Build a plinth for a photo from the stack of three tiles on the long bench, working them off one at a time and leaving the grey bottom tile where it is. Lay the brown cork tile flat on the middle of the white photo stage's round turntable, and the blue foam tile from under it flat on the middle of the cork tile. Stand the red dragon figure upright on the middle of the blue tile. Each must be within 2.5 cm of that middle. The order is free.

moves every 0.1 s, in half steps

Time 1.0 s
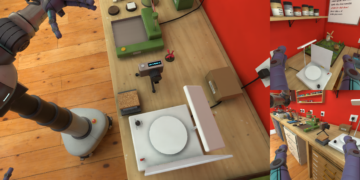C567 R414617234552507585586491449083t500450596i508549597m492549597e348582206 L463563318574507433433506426083t500550596i508451597m492451597e426595389

hold
R500504500 L500504500
R500516500e500516500 L500516500e500516500
R500530500e500532500 L500530500e500532500
R500542500e500542500 L500544500e500544500
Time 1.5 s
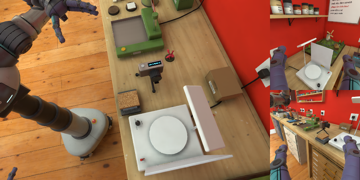C567 R415622234552507585586491449083t500450596i508549597m492549597e348585206 L463568318574507433433506426083t500550596i508451597m492451597e426599390

R500550500e502546498 L500550500e498548502
R500546500e502542498 L500546502e497544503
R500538500e502536500 L498536500e498536502
R500536500e500536502 L498536500e500536500
R500540500e498542500 L500540500e502540498
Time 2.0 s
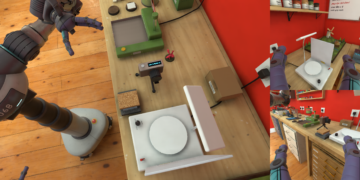C567 R415634234552507585586491449083t500450596i508549597m492549597e349596206 L463580318574507433433506426083t500550596i508451597m492451597e426610390

R500538500e498540500 L500538500e500540500
R498536500e500536500 L500536500e500536500
R498536502e500536500 L500538500e500538500
R500534502e500536500 L500534500e500536500
R500526500e498532502 L500524500e505530497
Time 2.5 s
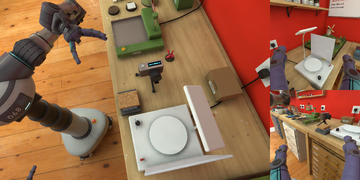C567 R414643234552507585586491449083t500450596i508549597m492549597e348606205 L463589318574507433433506426083t500550596i508451597m492451597e426620390

Re496518501
hold
hold
hold
hold
L509516496503496507500
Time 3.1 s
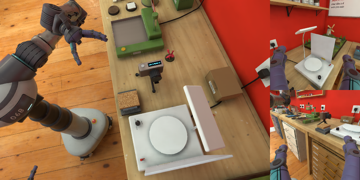C567 R414644234552507585586491449083t500450596i508549597m492549597e348609206 L463590318574507433433506426083t500550596i508451597m492451597e426622389

L519532488503492515500
L529546480505486524500
L536554477508482528500
L536556477508478530500
L533556479507478532500
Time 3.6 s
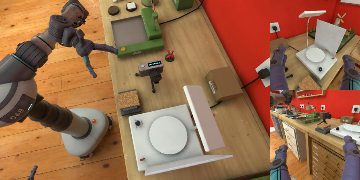C567 R414644234552507585586491449083t500450596i508549597m492549597e348609206 L471602313579526445443497418083t500550596i508451597m492451597e431617386

L529556482508476530500
L524556483508476530500
L520556484506476528500
L518558485506474528500
L513560487508472528500
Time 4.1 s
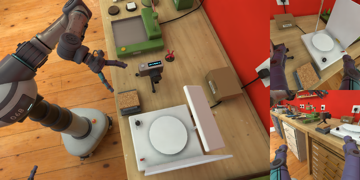C567 R414644234552507585586491449083t500450596i508549597m492549597e348609206 L478618309578551465465489407083t500550596i508451597m492451597e437610378

L507560487508472526500
L502560490509472525500
L498562491509472525500
L492564492507472524500e521498460
L487564495507470524500e521504460
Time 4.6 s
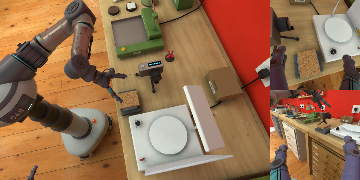C567 R414644234552507585586491449083t500450596i508549597m492549597e348609206 L478635307570571489493491401083t500550596i508451597m492451597e443606367

L480566498509470523500
L478568499510470521500
L478560499509474516500
L484544500508482512500
L489524502503490507500
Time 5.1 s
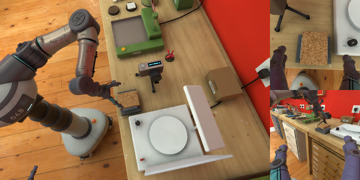C567 R414644234552507585586491449083t500450596i508549597m492549597e348609206 L473651307557581510518500402083t500550596i508451597m492451597e447608357

hold
hold
hold
L500516498500502500500
L500534498
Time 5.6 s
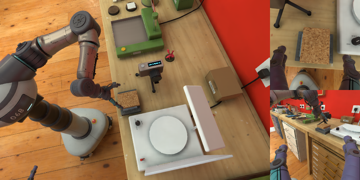C567 R414644234552507585586491449083t500450596i508549597m492549597e348609206 L472653307556582511520500402083t500550596i508451597m492451597e448609357

L500550498
L500558498
L500550500
L500532500
L500516500
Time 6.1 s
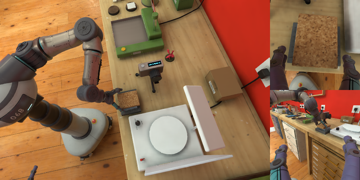C567 R414644234552507585586491449083t500450596i508549597m492549597e348609206 L472666306556582511519500402083t500550596i508451597m492451597e449613355

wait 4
Lt500498500i500502500m500502500
Lt500495500i500505500m500505500
Lt500492500i500508500m500508500
Lt500490500i500510500m500510500
Lt500495501i500502501m500502501
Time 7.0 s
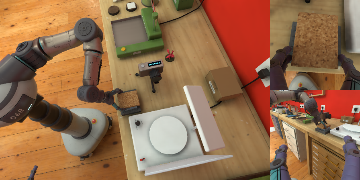C567 R414644234552507585586491449083t500450596i508549597m492549597e348609206 L472667306556582511519500402069t500541596i508460597m492460597e449614355

Lt500493501i500505501m500505501
Lt500504500i500502500m500502500
hold
Lt500499500i500499500m500499500
Lt500488501i500505501m500505501
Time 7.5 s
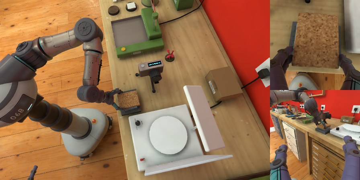C567 R414644234552507585586491449083t500450596i508549597m492549597e348609206 L472667306556582511519500402070t500543597i508462597m492462597e449614355

Lt500482500i500510501m500510501
Lt500484500i500512501m500512501
L500498500t500486500i500513501m500513501
L500490500i500513500m500513500
L500478500
L500466498i500512500
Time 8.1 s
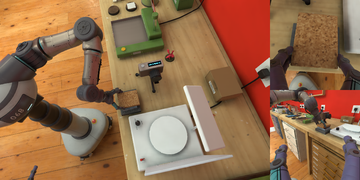C567 R414644234552507585586491449083t500450596i508549597m492549597e348609206 L473664306556582511519500402065t500539597i508462597m492462597e449613355

L503460497
L505464497502500500500t500485500i500510501m500510501
L505472497
L502484498
hold
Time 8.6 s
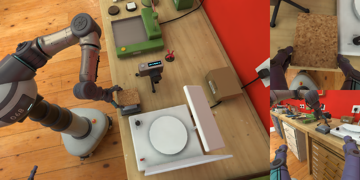C567 R414644234552507585586491449083t500450596i508549597m492549597e348609206 L473657306556582511519500402065t500538597i508462597m492462597e448609355

Li500512500m500512500
hold
L500498498
L510492490500504500500
L525484479500510500500
L545476465500516502500e504500480
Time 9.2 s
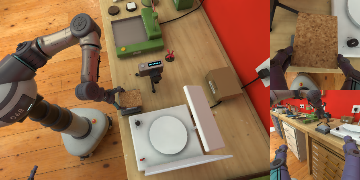C567 R414644234552507585586491449083t500450596i508549597m492549597e348609206 L477654302556582509514501401065t500539596i508462597m492462597e449608354

L560472452500522502500
L570478442500528502500
L576486435500532500500
L578500433498534500500
L578510435498534498500
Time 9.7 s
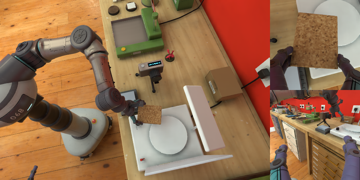C567 R414644234552507585586491449083t500450596i508549597m492549597e348609206 L495651288555583495490500400065t500539596i508462597m492462597e450609341

L575520439498532498500
L571528440500528498500
L558538451500522498500
L540544466498514498500
L522538482498508498500
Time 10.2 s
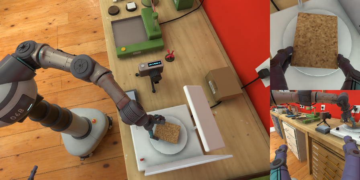C567 R414644234552507585586491449083t500450596i508549597m492549597e348609206 L512660274554582482468500405065t500539596i508462597m492462597e449620321

L508530493
L500516500
L500506500
L500500500
hold
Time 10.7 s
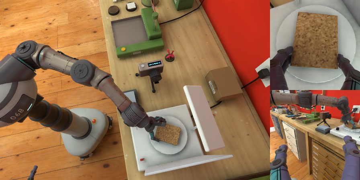C567 R414644234552507585586491449083t500450596i508549597m492549597e348609206 L513663273554582481467500406065t500539596i508462597m492462597e448623318

hold
Lt500488500i500509501m500509501
Lt500496501i500503501m500503501
Lt500501500i500499500m500499500
hold
Li500499500m500499500
Lt500501500
Lt500502500i500498500m500498500
Lt500506500i500494500m500494500
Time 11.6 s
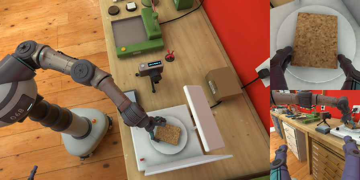C567 R414644234552507585586491449083t500450596i508549597m492549597e348609206 L513663273554582481467500406071t500542596i508459597m492459597e448623318

Lt500506500
hold
hold
hold
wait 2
L496482501
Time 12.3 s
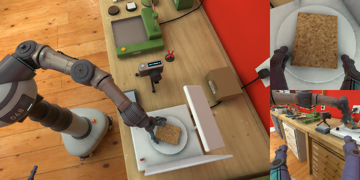C567 R414644234552507585586491449083t500450596i508549597m492549597e348609206 L513663273554582481467500406082t500547596i508454597m492454597e448623318

L490464506500502500500
L479452520502512502500
L467452536503524505500
L459464548503532505500
L458480552503536505500
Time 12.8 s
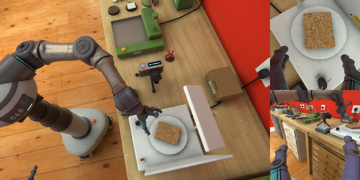C567 R414644234552507585586491449083t500450596i508549597m492549597e348609206 L506653280549583475453501412082t500547596i508454597m492454597e451614335

L458494552501538504500
L460500551501540504500
L462502551501540504500
L464504549500538502500
L464506549498538502500
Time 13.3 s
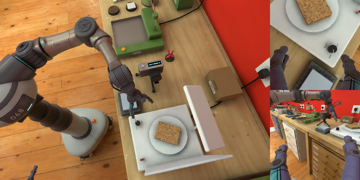C567 R414644234552507585586491449083t500450596i508549597m492549597e348609206 L494653294534585459423500436082t500547596i508454597m492454597e449615356

L464504549498538500500
L464504551496538499500
L464506551496538499500
L461506555494538499500
L461506555495536497500
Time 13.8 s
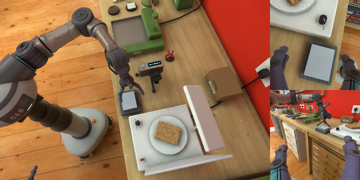C567 R414644234552507585586491449083t500450596i508549597m492549597e348609206 L484654308518582446406499467082t500547596i508454597m492454597e442619373

L465504548495530497500
L471504537497524497500
L483502521
L494500509500504500500
hold
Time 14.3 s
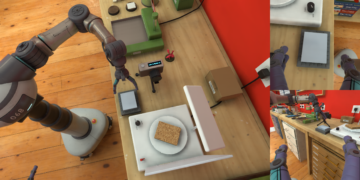C567 R414644234552507585586491449083t500450596i508549597m492549597e348609206 L479655315512581443402500480082t500547596i508454597m492454597e436621381

hold
L502516498
L502536498500502502500
L502554500
L500560500
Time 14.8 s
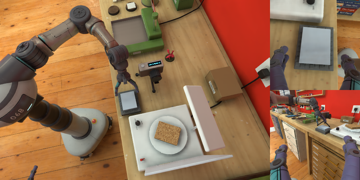C567 R414644234552507585586491449083t500450596i508549597m492549597e348609206 L479664315511581442402499481082t500547596i508454597m492454597e437622380

L500552500
L500536500
L500518500
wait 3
Lt500497500i500503500m500503500
Lt500493500i500507500m500507500
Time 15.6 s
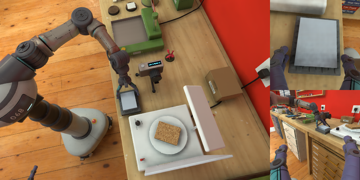C567 R414644234552507585586491449083t500450596i508549597m492549597e348609206 L479670314511581442402499481081t500547596i508454597m492454597e438623379

Lt500490500i500510500m500510500
Lt500495500i500501500m500501500
Lt500494501i500504501m500504501
Lt500503500i500501500m500502500
Lt500499499i500503499
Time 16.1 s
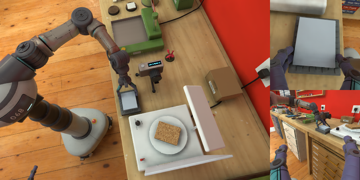C567 R414644234552507585586491449083t500450596i508549597m492549597e348609206 L479670314511581442402500481064t500538597i508462598m492462597e438623379

Lt500499499i500503499m500503499
Lt500499500i500499500m500500499
Lt500495500i500504500m500504500
Lt500490501i500507501m500508501
Lt500487500i500510500m500510501
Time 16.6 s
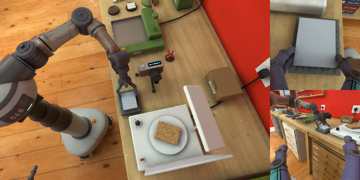C567 R414644234552507585586491449083t500450596i508549597m492549597e348609206 L479670314511581442402499481060t500536596i508465597m492465597e438623379

L500492500m500510500
L500480500t500488500i500509500m500510500
L500466500i500509500
L503452497t500491500i500507500m500507500
L503450495t500494500i500504500m500505500
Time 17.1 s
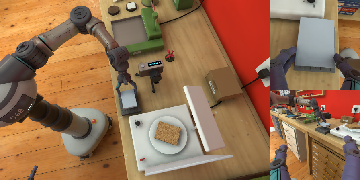C567 R414644234552507585586491449083t500450596i508549597m492549597e348609206 L480662314511581442402500481056t500534597i508467597m492467597e437622379

L503460497t500497500i500502500m500503500
L502474498t500498500i500501500m500502500
Lt500499500m500501500
Li500501500
Lt500500499i500499500m500501500
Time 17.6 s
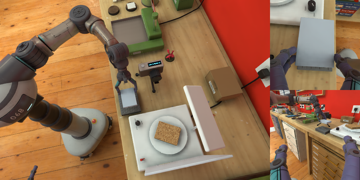C567 R414644234552507585586491449083t500450596i508549597m492549597e348609206 L480658314511581442402500481056t500535596i508467597m492467597e438621379

Lm500501500
L506498491500496500500m500499500
L515496477502486500500t500498500i500501500m500501500
L527494463503476503500m500502500e526500467
L537492453505468503500e531496454
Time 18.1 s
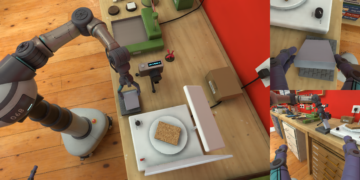C567 R414644234552507585586491449083t500450596i508549597m492549597e348609206 L485657308517582446405498469057t500535596i508467597m492466597e441620375

L540492448506464501500
L538490449504462501500t500499500
L536492451504460501500
L535492452502460500500
L537492453502462498500m500502500
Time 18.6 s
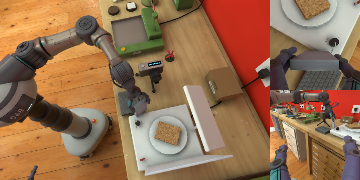C567 R414644234552507585586491449083t500450596i508549597m492549597e348609206 L495655295533584458422499438057t500535596i508467597m492466597e448617360

L537492453500462498500
L535494452498460498500
L535494452498460498500
L538496451499462496500
L540498448497462495500
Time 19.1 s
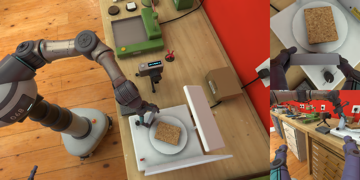C567 R414644234552507585586491449083t500450596i508549597m492549597e348609206 L506653282548583472449500414057t500535596i508467597m492466597e451615341

L540506448497464495500
L538518449497470495500
L527526463497480495500
L512528484
L504520499
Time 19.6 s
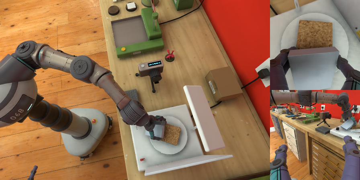C567 R414644234552507585586491449083t500450596i508549597m492549597e348609206 L513659273555581479466499406056t500535596i508467597m492467597e448620320

Li500501500
L500502500m500501500
hold
hold
L500484500498498498500
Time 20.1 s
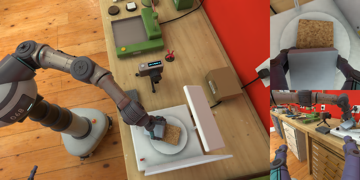C567 R414644234552507585586491449083t500450596i508549597m492549597e348609206 L513659273555581479466500406056t500534596i508467597m492468597e448621319

L500466500497498495500
L500456502494498482500
L500456502490500471500
L500460500487500464500
L504466499487500464500
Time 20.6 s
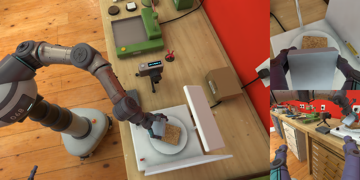C567 R414644234552507585586491449083t500450596i508549597m492549597e348609206 L513648273572565475467500406055t500535596i508467597m492468597e450614328

L513472495487500464500
L522478493485498464500
L527490490485498464500
L531498489487498464500
L536502487487498464500
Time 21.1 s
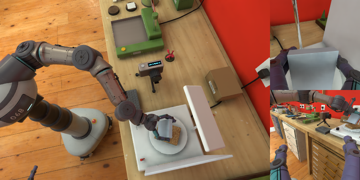C567 R414644234552507585586491449083t500450596i508549597m492549597e348609206 L521645271589535470468500405055t500534596i508467597m492468597e450616328

L536504487485500464500
L536506487487500466500
L531506489490500471500
L518504494496500483500
hold
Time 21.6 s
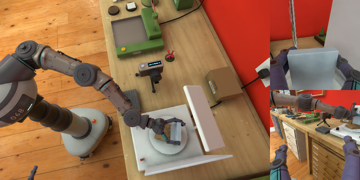C567 R414644234552507585586491449083t500450596i508549597m492549597e348609206 L528646268594511468468500405055t500534596i508467597m492468597e448628319

hold
hold
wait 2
L500508500
L500514502498500498500
L496512501
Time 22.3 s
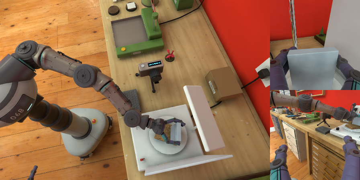C567 R414644234552507585586491449083t500450596i508549597m492549597e348609206 L528647268594510468468500405055t500534596i508467597m492468597e447629318

L491504504
L487500505502500502500
L484500507
L480500508501500504500
L477500509503500507500
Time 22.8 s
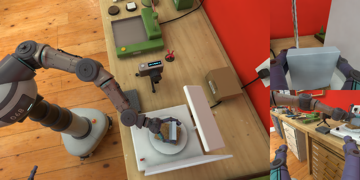C567 R414644234552507585586491449083t500450596i508549597m492549597e348609206 L524648269594512468468500405055t500535596i508467597m492468597e450626324

L475500509503500507500
L474504508503500507500e508494526
L475508509502500509500
L475510509504500509500
L477512509504500511500
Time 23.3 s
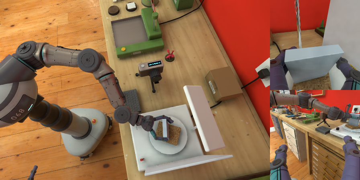C567 R414644234552507585586491449083t500450596i508549597m492549597e348609206 L518650272593519469468500405055t500535596i508468597m492468597e451624331

L478514507504500511500
L480514506504500511500
L484514507504500511500
L491510504
hold
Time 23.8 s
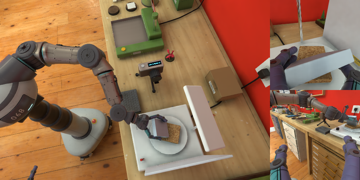C567 R414644234552507585586491449083t500450596i508549597m492549597e348609206 L513653273591529469468500405057t500536595i508468597m492467597e452622334

hold
hold
L500482502
L495464505500498502500
L484460517493490511500t500500501i500498500m500498500
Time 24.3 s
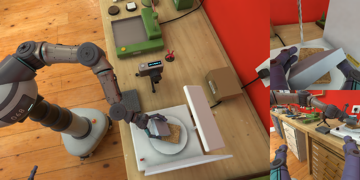C567 R414644234552507585586491449083t500450596i508549597m492549597e348609206 L513650274591529470469500405055t500534596i508468597m492468597e452620335

L475468527489480520500m500498500
L470480534487474524500i500497500m500497500
L468490534487474524500t500501500
L470496534487472524500i500499500
L472498535487470524500
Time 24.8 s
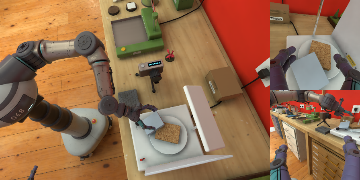C567 R414644234552507585586491449083t500450596i508549597m492549597e348609206 L505645282588545485492484402059t500535596i508465597m492465597e451615341

L472500533487470522500
L473502531489470520500
L473502529489468520500
L473502529487468520500
L473500529488468518500e501502504
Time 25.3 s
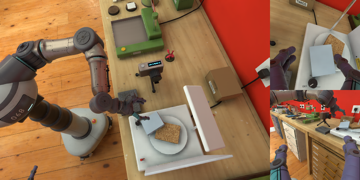C567 R414644234552507585586491449083t500450596i508549597m492549597e348609206 L498646291580560503524474406059t500536596i508465597m492465597e451613343

L475500529490466516500e501504504
L475502529493466515500
L475502529493466515500
L473500531493464513500
L473502531493464513500
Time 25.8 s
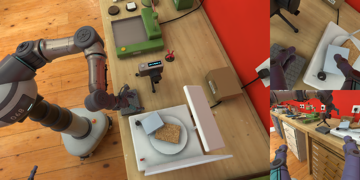C567 R414644234552507585586491449083t500450596i508549597m492549597e348609206 L490647299567571521555472421059t500536596i508465597m492465597e451613344

L473506531493464511500
L473508531493464511500e498488502
L475516531496462509500e496480501
L475524527498462510500e497482497
L481536522498462508500e499490487
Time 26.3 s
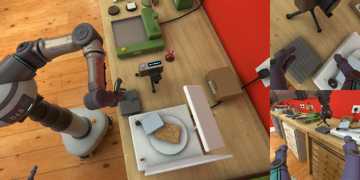C567 R414644234552507585586491449083t500450596i508549597m492549597e348609206 L483651307549578538581475446059t500536596i508465597m492465597e450610345

L486546515499464506500e501502486
L494548509499478504500e503510486
L498542502
L500526500
hold
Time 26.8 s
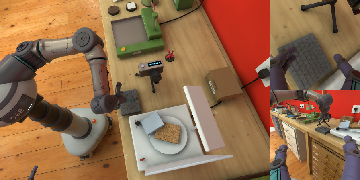C567 R414644234552507585586491449083t500450596i508549597m492549597e348609206 L481661309540580545589477461059t500536596i508465597m492465597e451612342

hold
hold
L504490491503506497500t500503500i500497500m500497500
L513480480504514493500t500507500i500493500m500493500
L517474469507522489500t500510500i500490500m500490500
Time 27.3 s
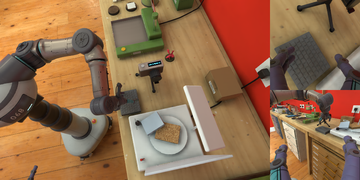C567 R414644234552507585586491449083t500450596i508549597m492549597e348609206 L482659307544578544586476456064t500538596i508463597m492462597e451611340

L520470464509526486500
L523470462510528484500
L523474462510528484500
L523480462512528484500
L523486462514528485500
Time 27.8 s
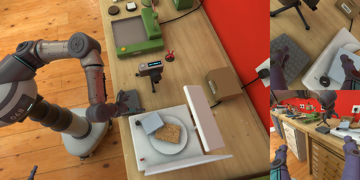C567 R414644234552507585586491449083t500450596i508549597m492549597e348609206 L489653297565567537569470434080t500546596i508455597m492455597e450608333

L523490460514526483500
L524494458514526483500
L526502455514526483500
L526508457514524483500
L523508462512520484500
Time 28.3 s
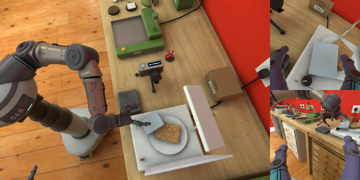C567 R414644234552507585586491449083t500450596i508549597m492549597e348609206 L496652285582551528546472416080t500546596i508455597m492455597e448610324

L519508469509514488500
L512504482506508493500
hold
hold
hold
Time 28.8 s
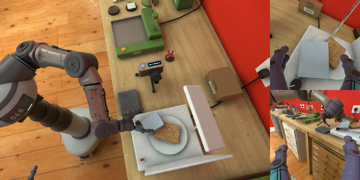C567 R414644234552507585586491449083t500450596i508549597m492549597e348609206 L499653281586545524539474412080t500546596i508455597m492455597e447612320

L506514499t500498500m500501500
L515526499500498502500t500494501i500504501m500505501
L519534498t500499500i500501500m500501500
L519538496t500498500i500502500m500502500
L515532497t500494501i500504501m500505501
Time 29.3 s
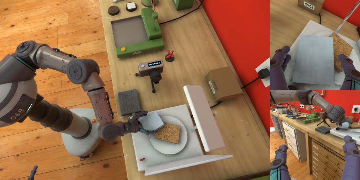C567 R414644234552507585586491449083t500450596i508549597m492549597e348609206 L503661281586545525540474412074t500543597i508457597m492457597e447617317

L511524498t500501500i500499500m500501500
Lt500502499i500499499m500499499
Lm500497499
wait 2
L500500500t500497500i500502500m500502500
Lt500494500i500506500m500506500
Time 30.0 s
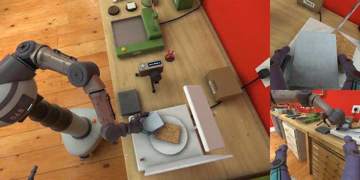C567 R414644234552507585586491449083t500450596i508549597m492549597e348609206 L504663280586545525540474412073t500542596i508458597m492458597e447620316

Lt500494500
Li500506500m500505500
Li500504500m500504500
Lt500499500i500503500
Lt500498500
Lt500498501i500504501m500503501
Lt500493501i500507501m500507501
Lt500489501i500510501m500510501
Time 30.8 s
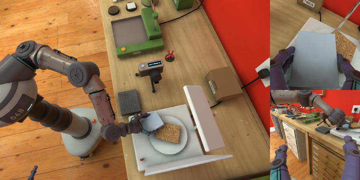C567 R414644234552507585586491449083t500450596i508549597m492549597e348609206 L504663280586545525540474412061t500537596i508465597m492465597e447620316

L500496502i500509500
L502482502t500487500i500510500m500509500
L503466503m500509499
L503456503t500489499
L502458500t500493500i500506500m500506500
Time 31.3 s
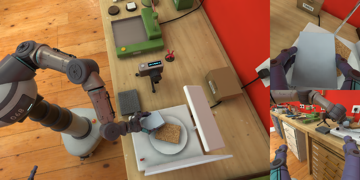C567 R414644234552507585586491449083t500450596i508549597m492549597e348609206 L505657281586545525540474412054t500534596i508470597m492467597e447616317

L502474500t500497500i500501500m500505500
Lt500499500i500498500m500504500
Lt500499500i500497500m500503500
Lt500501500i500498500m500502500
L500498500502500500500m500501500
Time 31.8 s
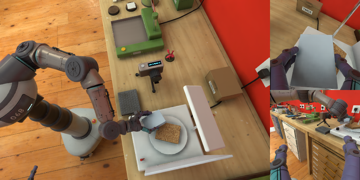C567 R414644234552507585586491449083t500450596i508549597m492549597e348609206 L505654281586545525540474412055t500535596i508469597m492467597e447615318

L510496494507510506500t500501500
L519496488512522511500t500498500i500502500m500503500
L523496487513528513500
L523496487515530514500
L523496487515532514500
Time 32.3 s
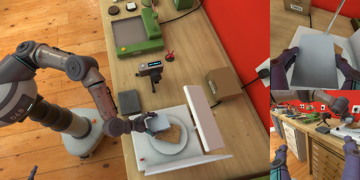C567 R414644234552507585586491449083t500450596i508549597m492549597e348609206 L510653278585551514524486404055t500535596i508471597m492468597e447614318

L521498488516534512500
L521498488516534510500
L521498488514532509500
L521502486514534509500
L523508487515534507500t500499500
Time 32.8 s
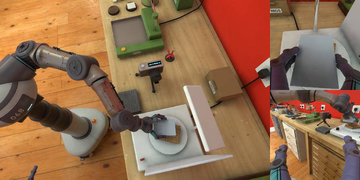C567 R414644234552507585586491449083t500450596i508549597m492549597e348609206 L516653274581559496494501400055t500535596i508471597m492468597e448616319

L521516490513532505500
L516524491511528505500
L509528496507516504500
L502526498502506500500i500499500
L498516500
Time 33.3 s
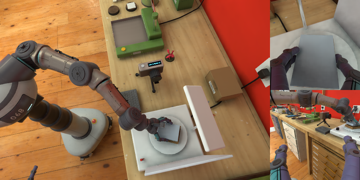C567 R414644234552507585586491449083t500450596i508549597m492549597e348609206 L519659272577562486475509404055t500536596i508471597m492468597e447622317

hold
L500500500
Lm500502500
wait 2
Lt500499500m500501500
Lt500501500m500499500
Li500499500
Lt500501500i500498500m500499500
Lt500502500m500499500
Lt500503500i500496500m500497500
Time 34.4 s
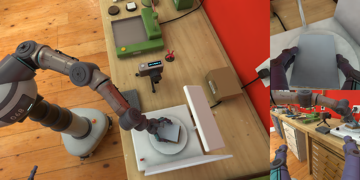C567 R414644234552507585586491449083t500450596i508549597m492549597e348609206 L519660272577562486475509404059t500538596i508470597m492466597e447622317

Lt500506500i500491500m500494500
Lt500507500i500488500m500491500
Lt500504500m500493500
hold
Lm500499500
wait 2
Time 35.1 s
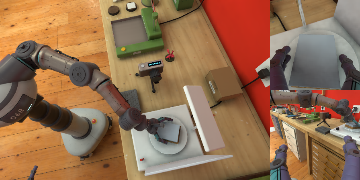C567 R414644234552507585586491449083t500450596i508549597m492549597e348609206 L519660272577562486475509404076t500544596i508457597m492457597e447622317

hold
hold
L494482501
L489462506
L487440520500496502500
L488424536500492502500
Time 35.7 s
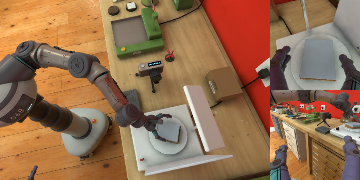C567 R414644234552507585586491449083t500450596i508549597m492549597e348609206 L517650275577563487477508403076t500544596i508457597m492457597e448616321

L494422556499490504500
L500430574499488504500
L507444588497488503500
L509456596497488503500
L510468601497486503500
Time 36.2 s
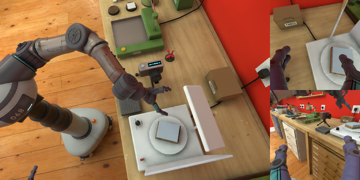C567 R414644234552507585586491449083t500450596i508549597m492549597e348609206 L517636294576565493486506401076t500544596i508457597m492457597e449604339

L510476601497486503500
L512484603497486503500
L511492605499484504500e492512566
L511496605499484504500
L511498605497484503500
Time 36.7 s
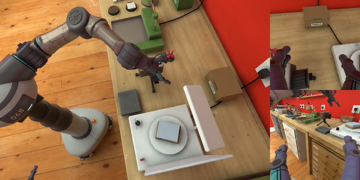C567 R414644234552507585586491449083t500450596i508549597m492549597e348609206 L520632325574567503501503400076t500544596i508457597m492457597e446605358

L511500605498484502500
L511504605498486502500
L512514603498486502500
L511526599500486502500
L511544590500486502500
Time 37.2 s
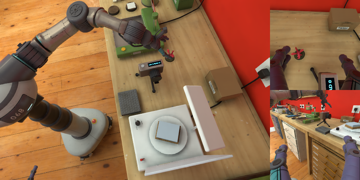C567 R414644234552507585586491449083t500450596i508549597m492549597e348609206 L523635350572569510513501401076t500544596i508457597m492457597e442610370

L509562580498486502500
L506574565498486502500
L504578548500488502500
L503566531500492500500
L502546519
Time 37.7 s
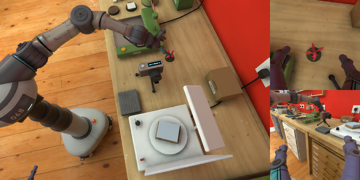C567 R414644234552507585586491449083t500450596i508549597m492549597e348609206 L524653365570570517524501403076t500544596i508457597m492457597e441616373

L500524508500498500500
L500508502
hold
hold
L504510499500502500500t500498500m500502500
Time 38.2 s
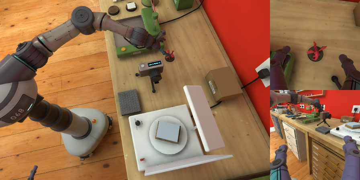C567 R414644234552507585586491449083t500450596i508549597m492549597e348609206 L524657366569570518524501403076t500544596i508457597m492457597e442617373

L510522500498504500500m500501500
L516540502498506500500t500494501i500503501m500504501
L520552500498508498500t500499500i500500499m500501500
L520552502500506498500i500501500m500499500
L518546502t500497500i500502500m500503500
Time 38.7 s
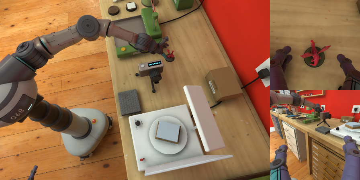C567 R414644234552507585586491449083t500450596i508549597m492549597e348609206 L529669367571569514520500402071t500541596i508458597m492459597e445621367

L514534503t500501500i500500499m500500499
L510522502t500499500i500501500m500501500
L504512501t500494501i500505501m500504501
Lt500501500i500501500m500499500
Lm500499500
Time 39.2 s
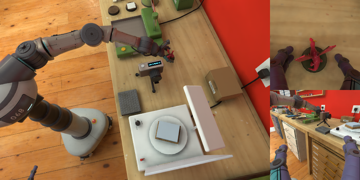C567 R414644234552507585586491449083t500450596i508549597m492549597e348609206 L531673367571569514520500402066t500538597i508461597m492461597e448626363

Lt500504499i500498499
Lt500500499i500500499m500501499
Lt500495500i500504500m500505500
Lt500492500i500508500m500508500
Lt500490500i500510500m500510500
Lt500491500i500511500m500511500
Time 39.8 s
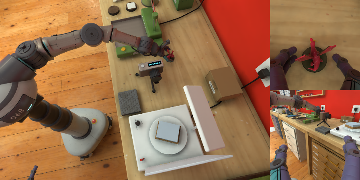C567 R414644234552507585586491449083t500450596i508549597m492549597e348609206 L531673367571569514520500402052t500532596i508469597m492469597e448626363

Li500512500m500511500
Lt500495500i500512500m500512500
Lt500495500i500512500m500512500
Lt500494500i500511500m500511500
Lt500493500i500505500m500505500
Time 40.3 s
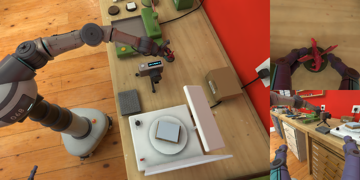C567 R414644234552507585586491449083t500450596i508549597m492549597e348609206 L531673367571569514520500402030t500525597i508484597m492484597e448626363

Lt500495500m500503500
Lt500495499i500503499m500504499
L500496500t500493498i500506498m500507498
L500484500
L500468500t500492498i500507498m500508498
L500446498
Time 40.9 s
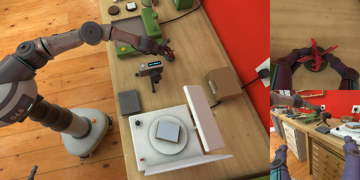C567 R414644234552507585586491449083t500450596i508549597m492549597e348609206 L531671367571569514520500402028t500523596i508484597m492484597e447624364

L498428498
L499418496
L499420496
L499438496
L500458498
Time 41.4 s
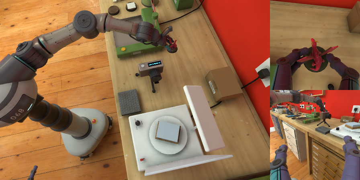C567 R414644234552507585586491449083t500450596i508549597m492549597e348609206 L531651366571569514520500402027t500523596i508485597m492485597e445616367

L500476498
hold
hold
hold
L502494484500502502500
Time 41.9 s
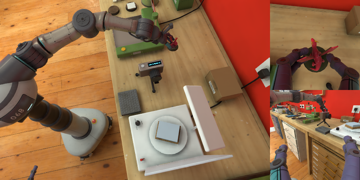C567 R414644234552507585586491449083t500450596i508549597m492549597e348609206 L531648366571569514520500402027t500523596i508485597m492485597e445615367

L504488464500506502500
L506480438500512502500
L506478419500516502500
L504480409500518502500
L499484403500520502500
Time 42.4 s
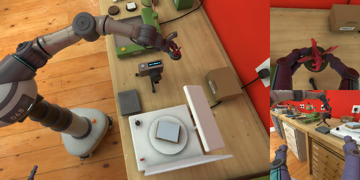C567 R414644234552507585586491449083t500450596i508549597m492549597e348609206 L532643349571571506509500400027t500523596i508485597m492485597e448612359

L495488403500520502500
L491492404500520500500
L487496403500522500500
L487498403500524502500
L485502402500522502500
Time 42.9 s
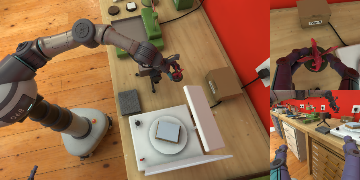C567 R414644234552507585586491449083t500450596i508549597m492549597e348609206 L530642322569571492489500401027t500523596i508485597m492485597e450610349

L482502404498522500500
L480504405498522498500
L478504407498522498500
L476506406498522498500
L474508406500520498500
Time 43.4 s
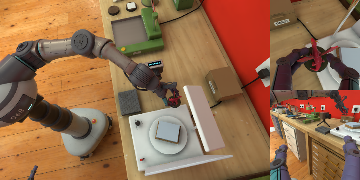C567 R414644234552507585586491449083t500450596i508549597m492549597e348609206 L525643296567570477469499405027t500523596i508485597m492485597e451611338

L474512406500520498500
L475518410498518498500
L480528426498514500500
L484536443498510500500
L491536467
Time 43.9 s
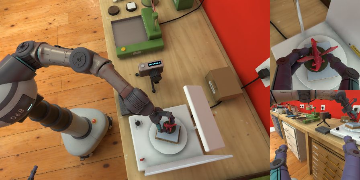C567 R414644234552507585586491449083t500450596i508549597m492549597e348609206 L520649275564569467456499410027t500523596i508485597m492485597e449616324

L496528489
L498516500
hold
L500500502
hold
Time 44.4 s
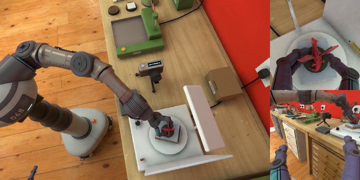C567 R414644234552507585586491449083t500450596i508549597m492549597e348609206 L519653273564569467455499411027t500524596i508485597m492485597e449618323

Lt500494499i500504499m500506498
Lt500498500i500502500m500502500
Lt500501500i500499500m500499500
hold
Li500499500m500499500
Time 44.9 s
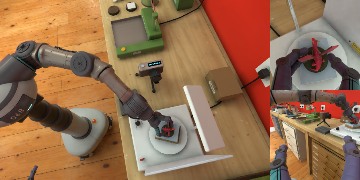C567 R414644234552507585586491449083t500450596i508549597m492549597e348609206 L519653273564569467455499411030t500525596i508484597m492483597e449618323

Lt500501500i500499500m500499500
Lt500503500i500497500m500497500
Lt500507500i500491500m500492500
Lt500509500i500487500m500487500
Lt500511500i500485500m500485500
Lt500511500i500486500m500486500
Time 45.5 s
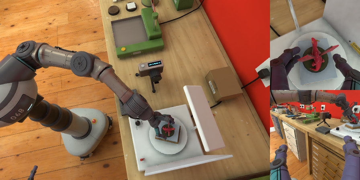C567 R414644234552507585586491449083t500450596i508549597m492549597e348609206 L519653273564569467455499411051t500534596i508472597m492472598e449618323

Lt500511500i500487500m500487499
Lm500491499
Lt500503499
hold
Lt500498500
Lt500498500
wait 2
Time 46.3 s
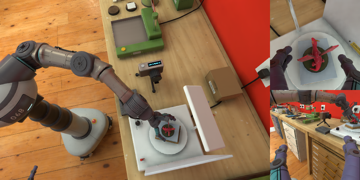C567 R414644234552507585586491449083t500450596i508549597m492549597e348609206 L519653273564569467455499411072t500543596i508459597m492459597e449618323

L487488505
L471476512502500500500
L449462515503502503500
L434450510506502510500
L429444488512500519500
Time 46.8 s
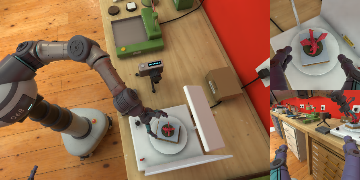C567 R414644234552507585586491449083t500450596i508549597m492549597e348609206 L509646276562572468455500411071t500542596i508459597m492459597e449607333

L427444469516500528500
L425454461518502531500
L424468465516502528500
L436482475512500521500
L454492488507500514500
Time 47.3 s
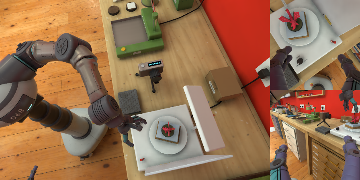C567 R414644234552507585586491449083t500450596i508549597m492549597e348609206 L490636267543588479454501411071t500542596i508459597m492459597e445599325

L477500495504500509500
L492500498
L498500500500500500500
hold
hold
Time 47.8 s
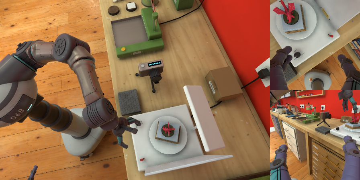C567 R414644234552507585586491449083t500450596i508549597m492549597e348609206 L487636267539590480454501411071t500542596i508459597m492459597e444599324

hold
hold
hold
hold
hold
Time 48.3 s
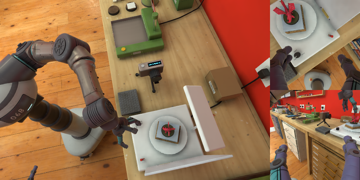C567 R414644234552507585586491449083t500450596i508549597m492549597e348609206 L487636267539590480454501411071t500542596i508459597m492459597e444599324

hold
hold
hold
hold
hold
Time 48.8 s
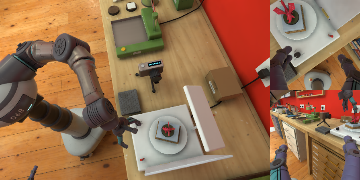C567 R414644234552507585586491449083t500450596i508549597m492549597e348609206 L487636267539590480454501411071t500542596i508459597m492459597e444599324

done
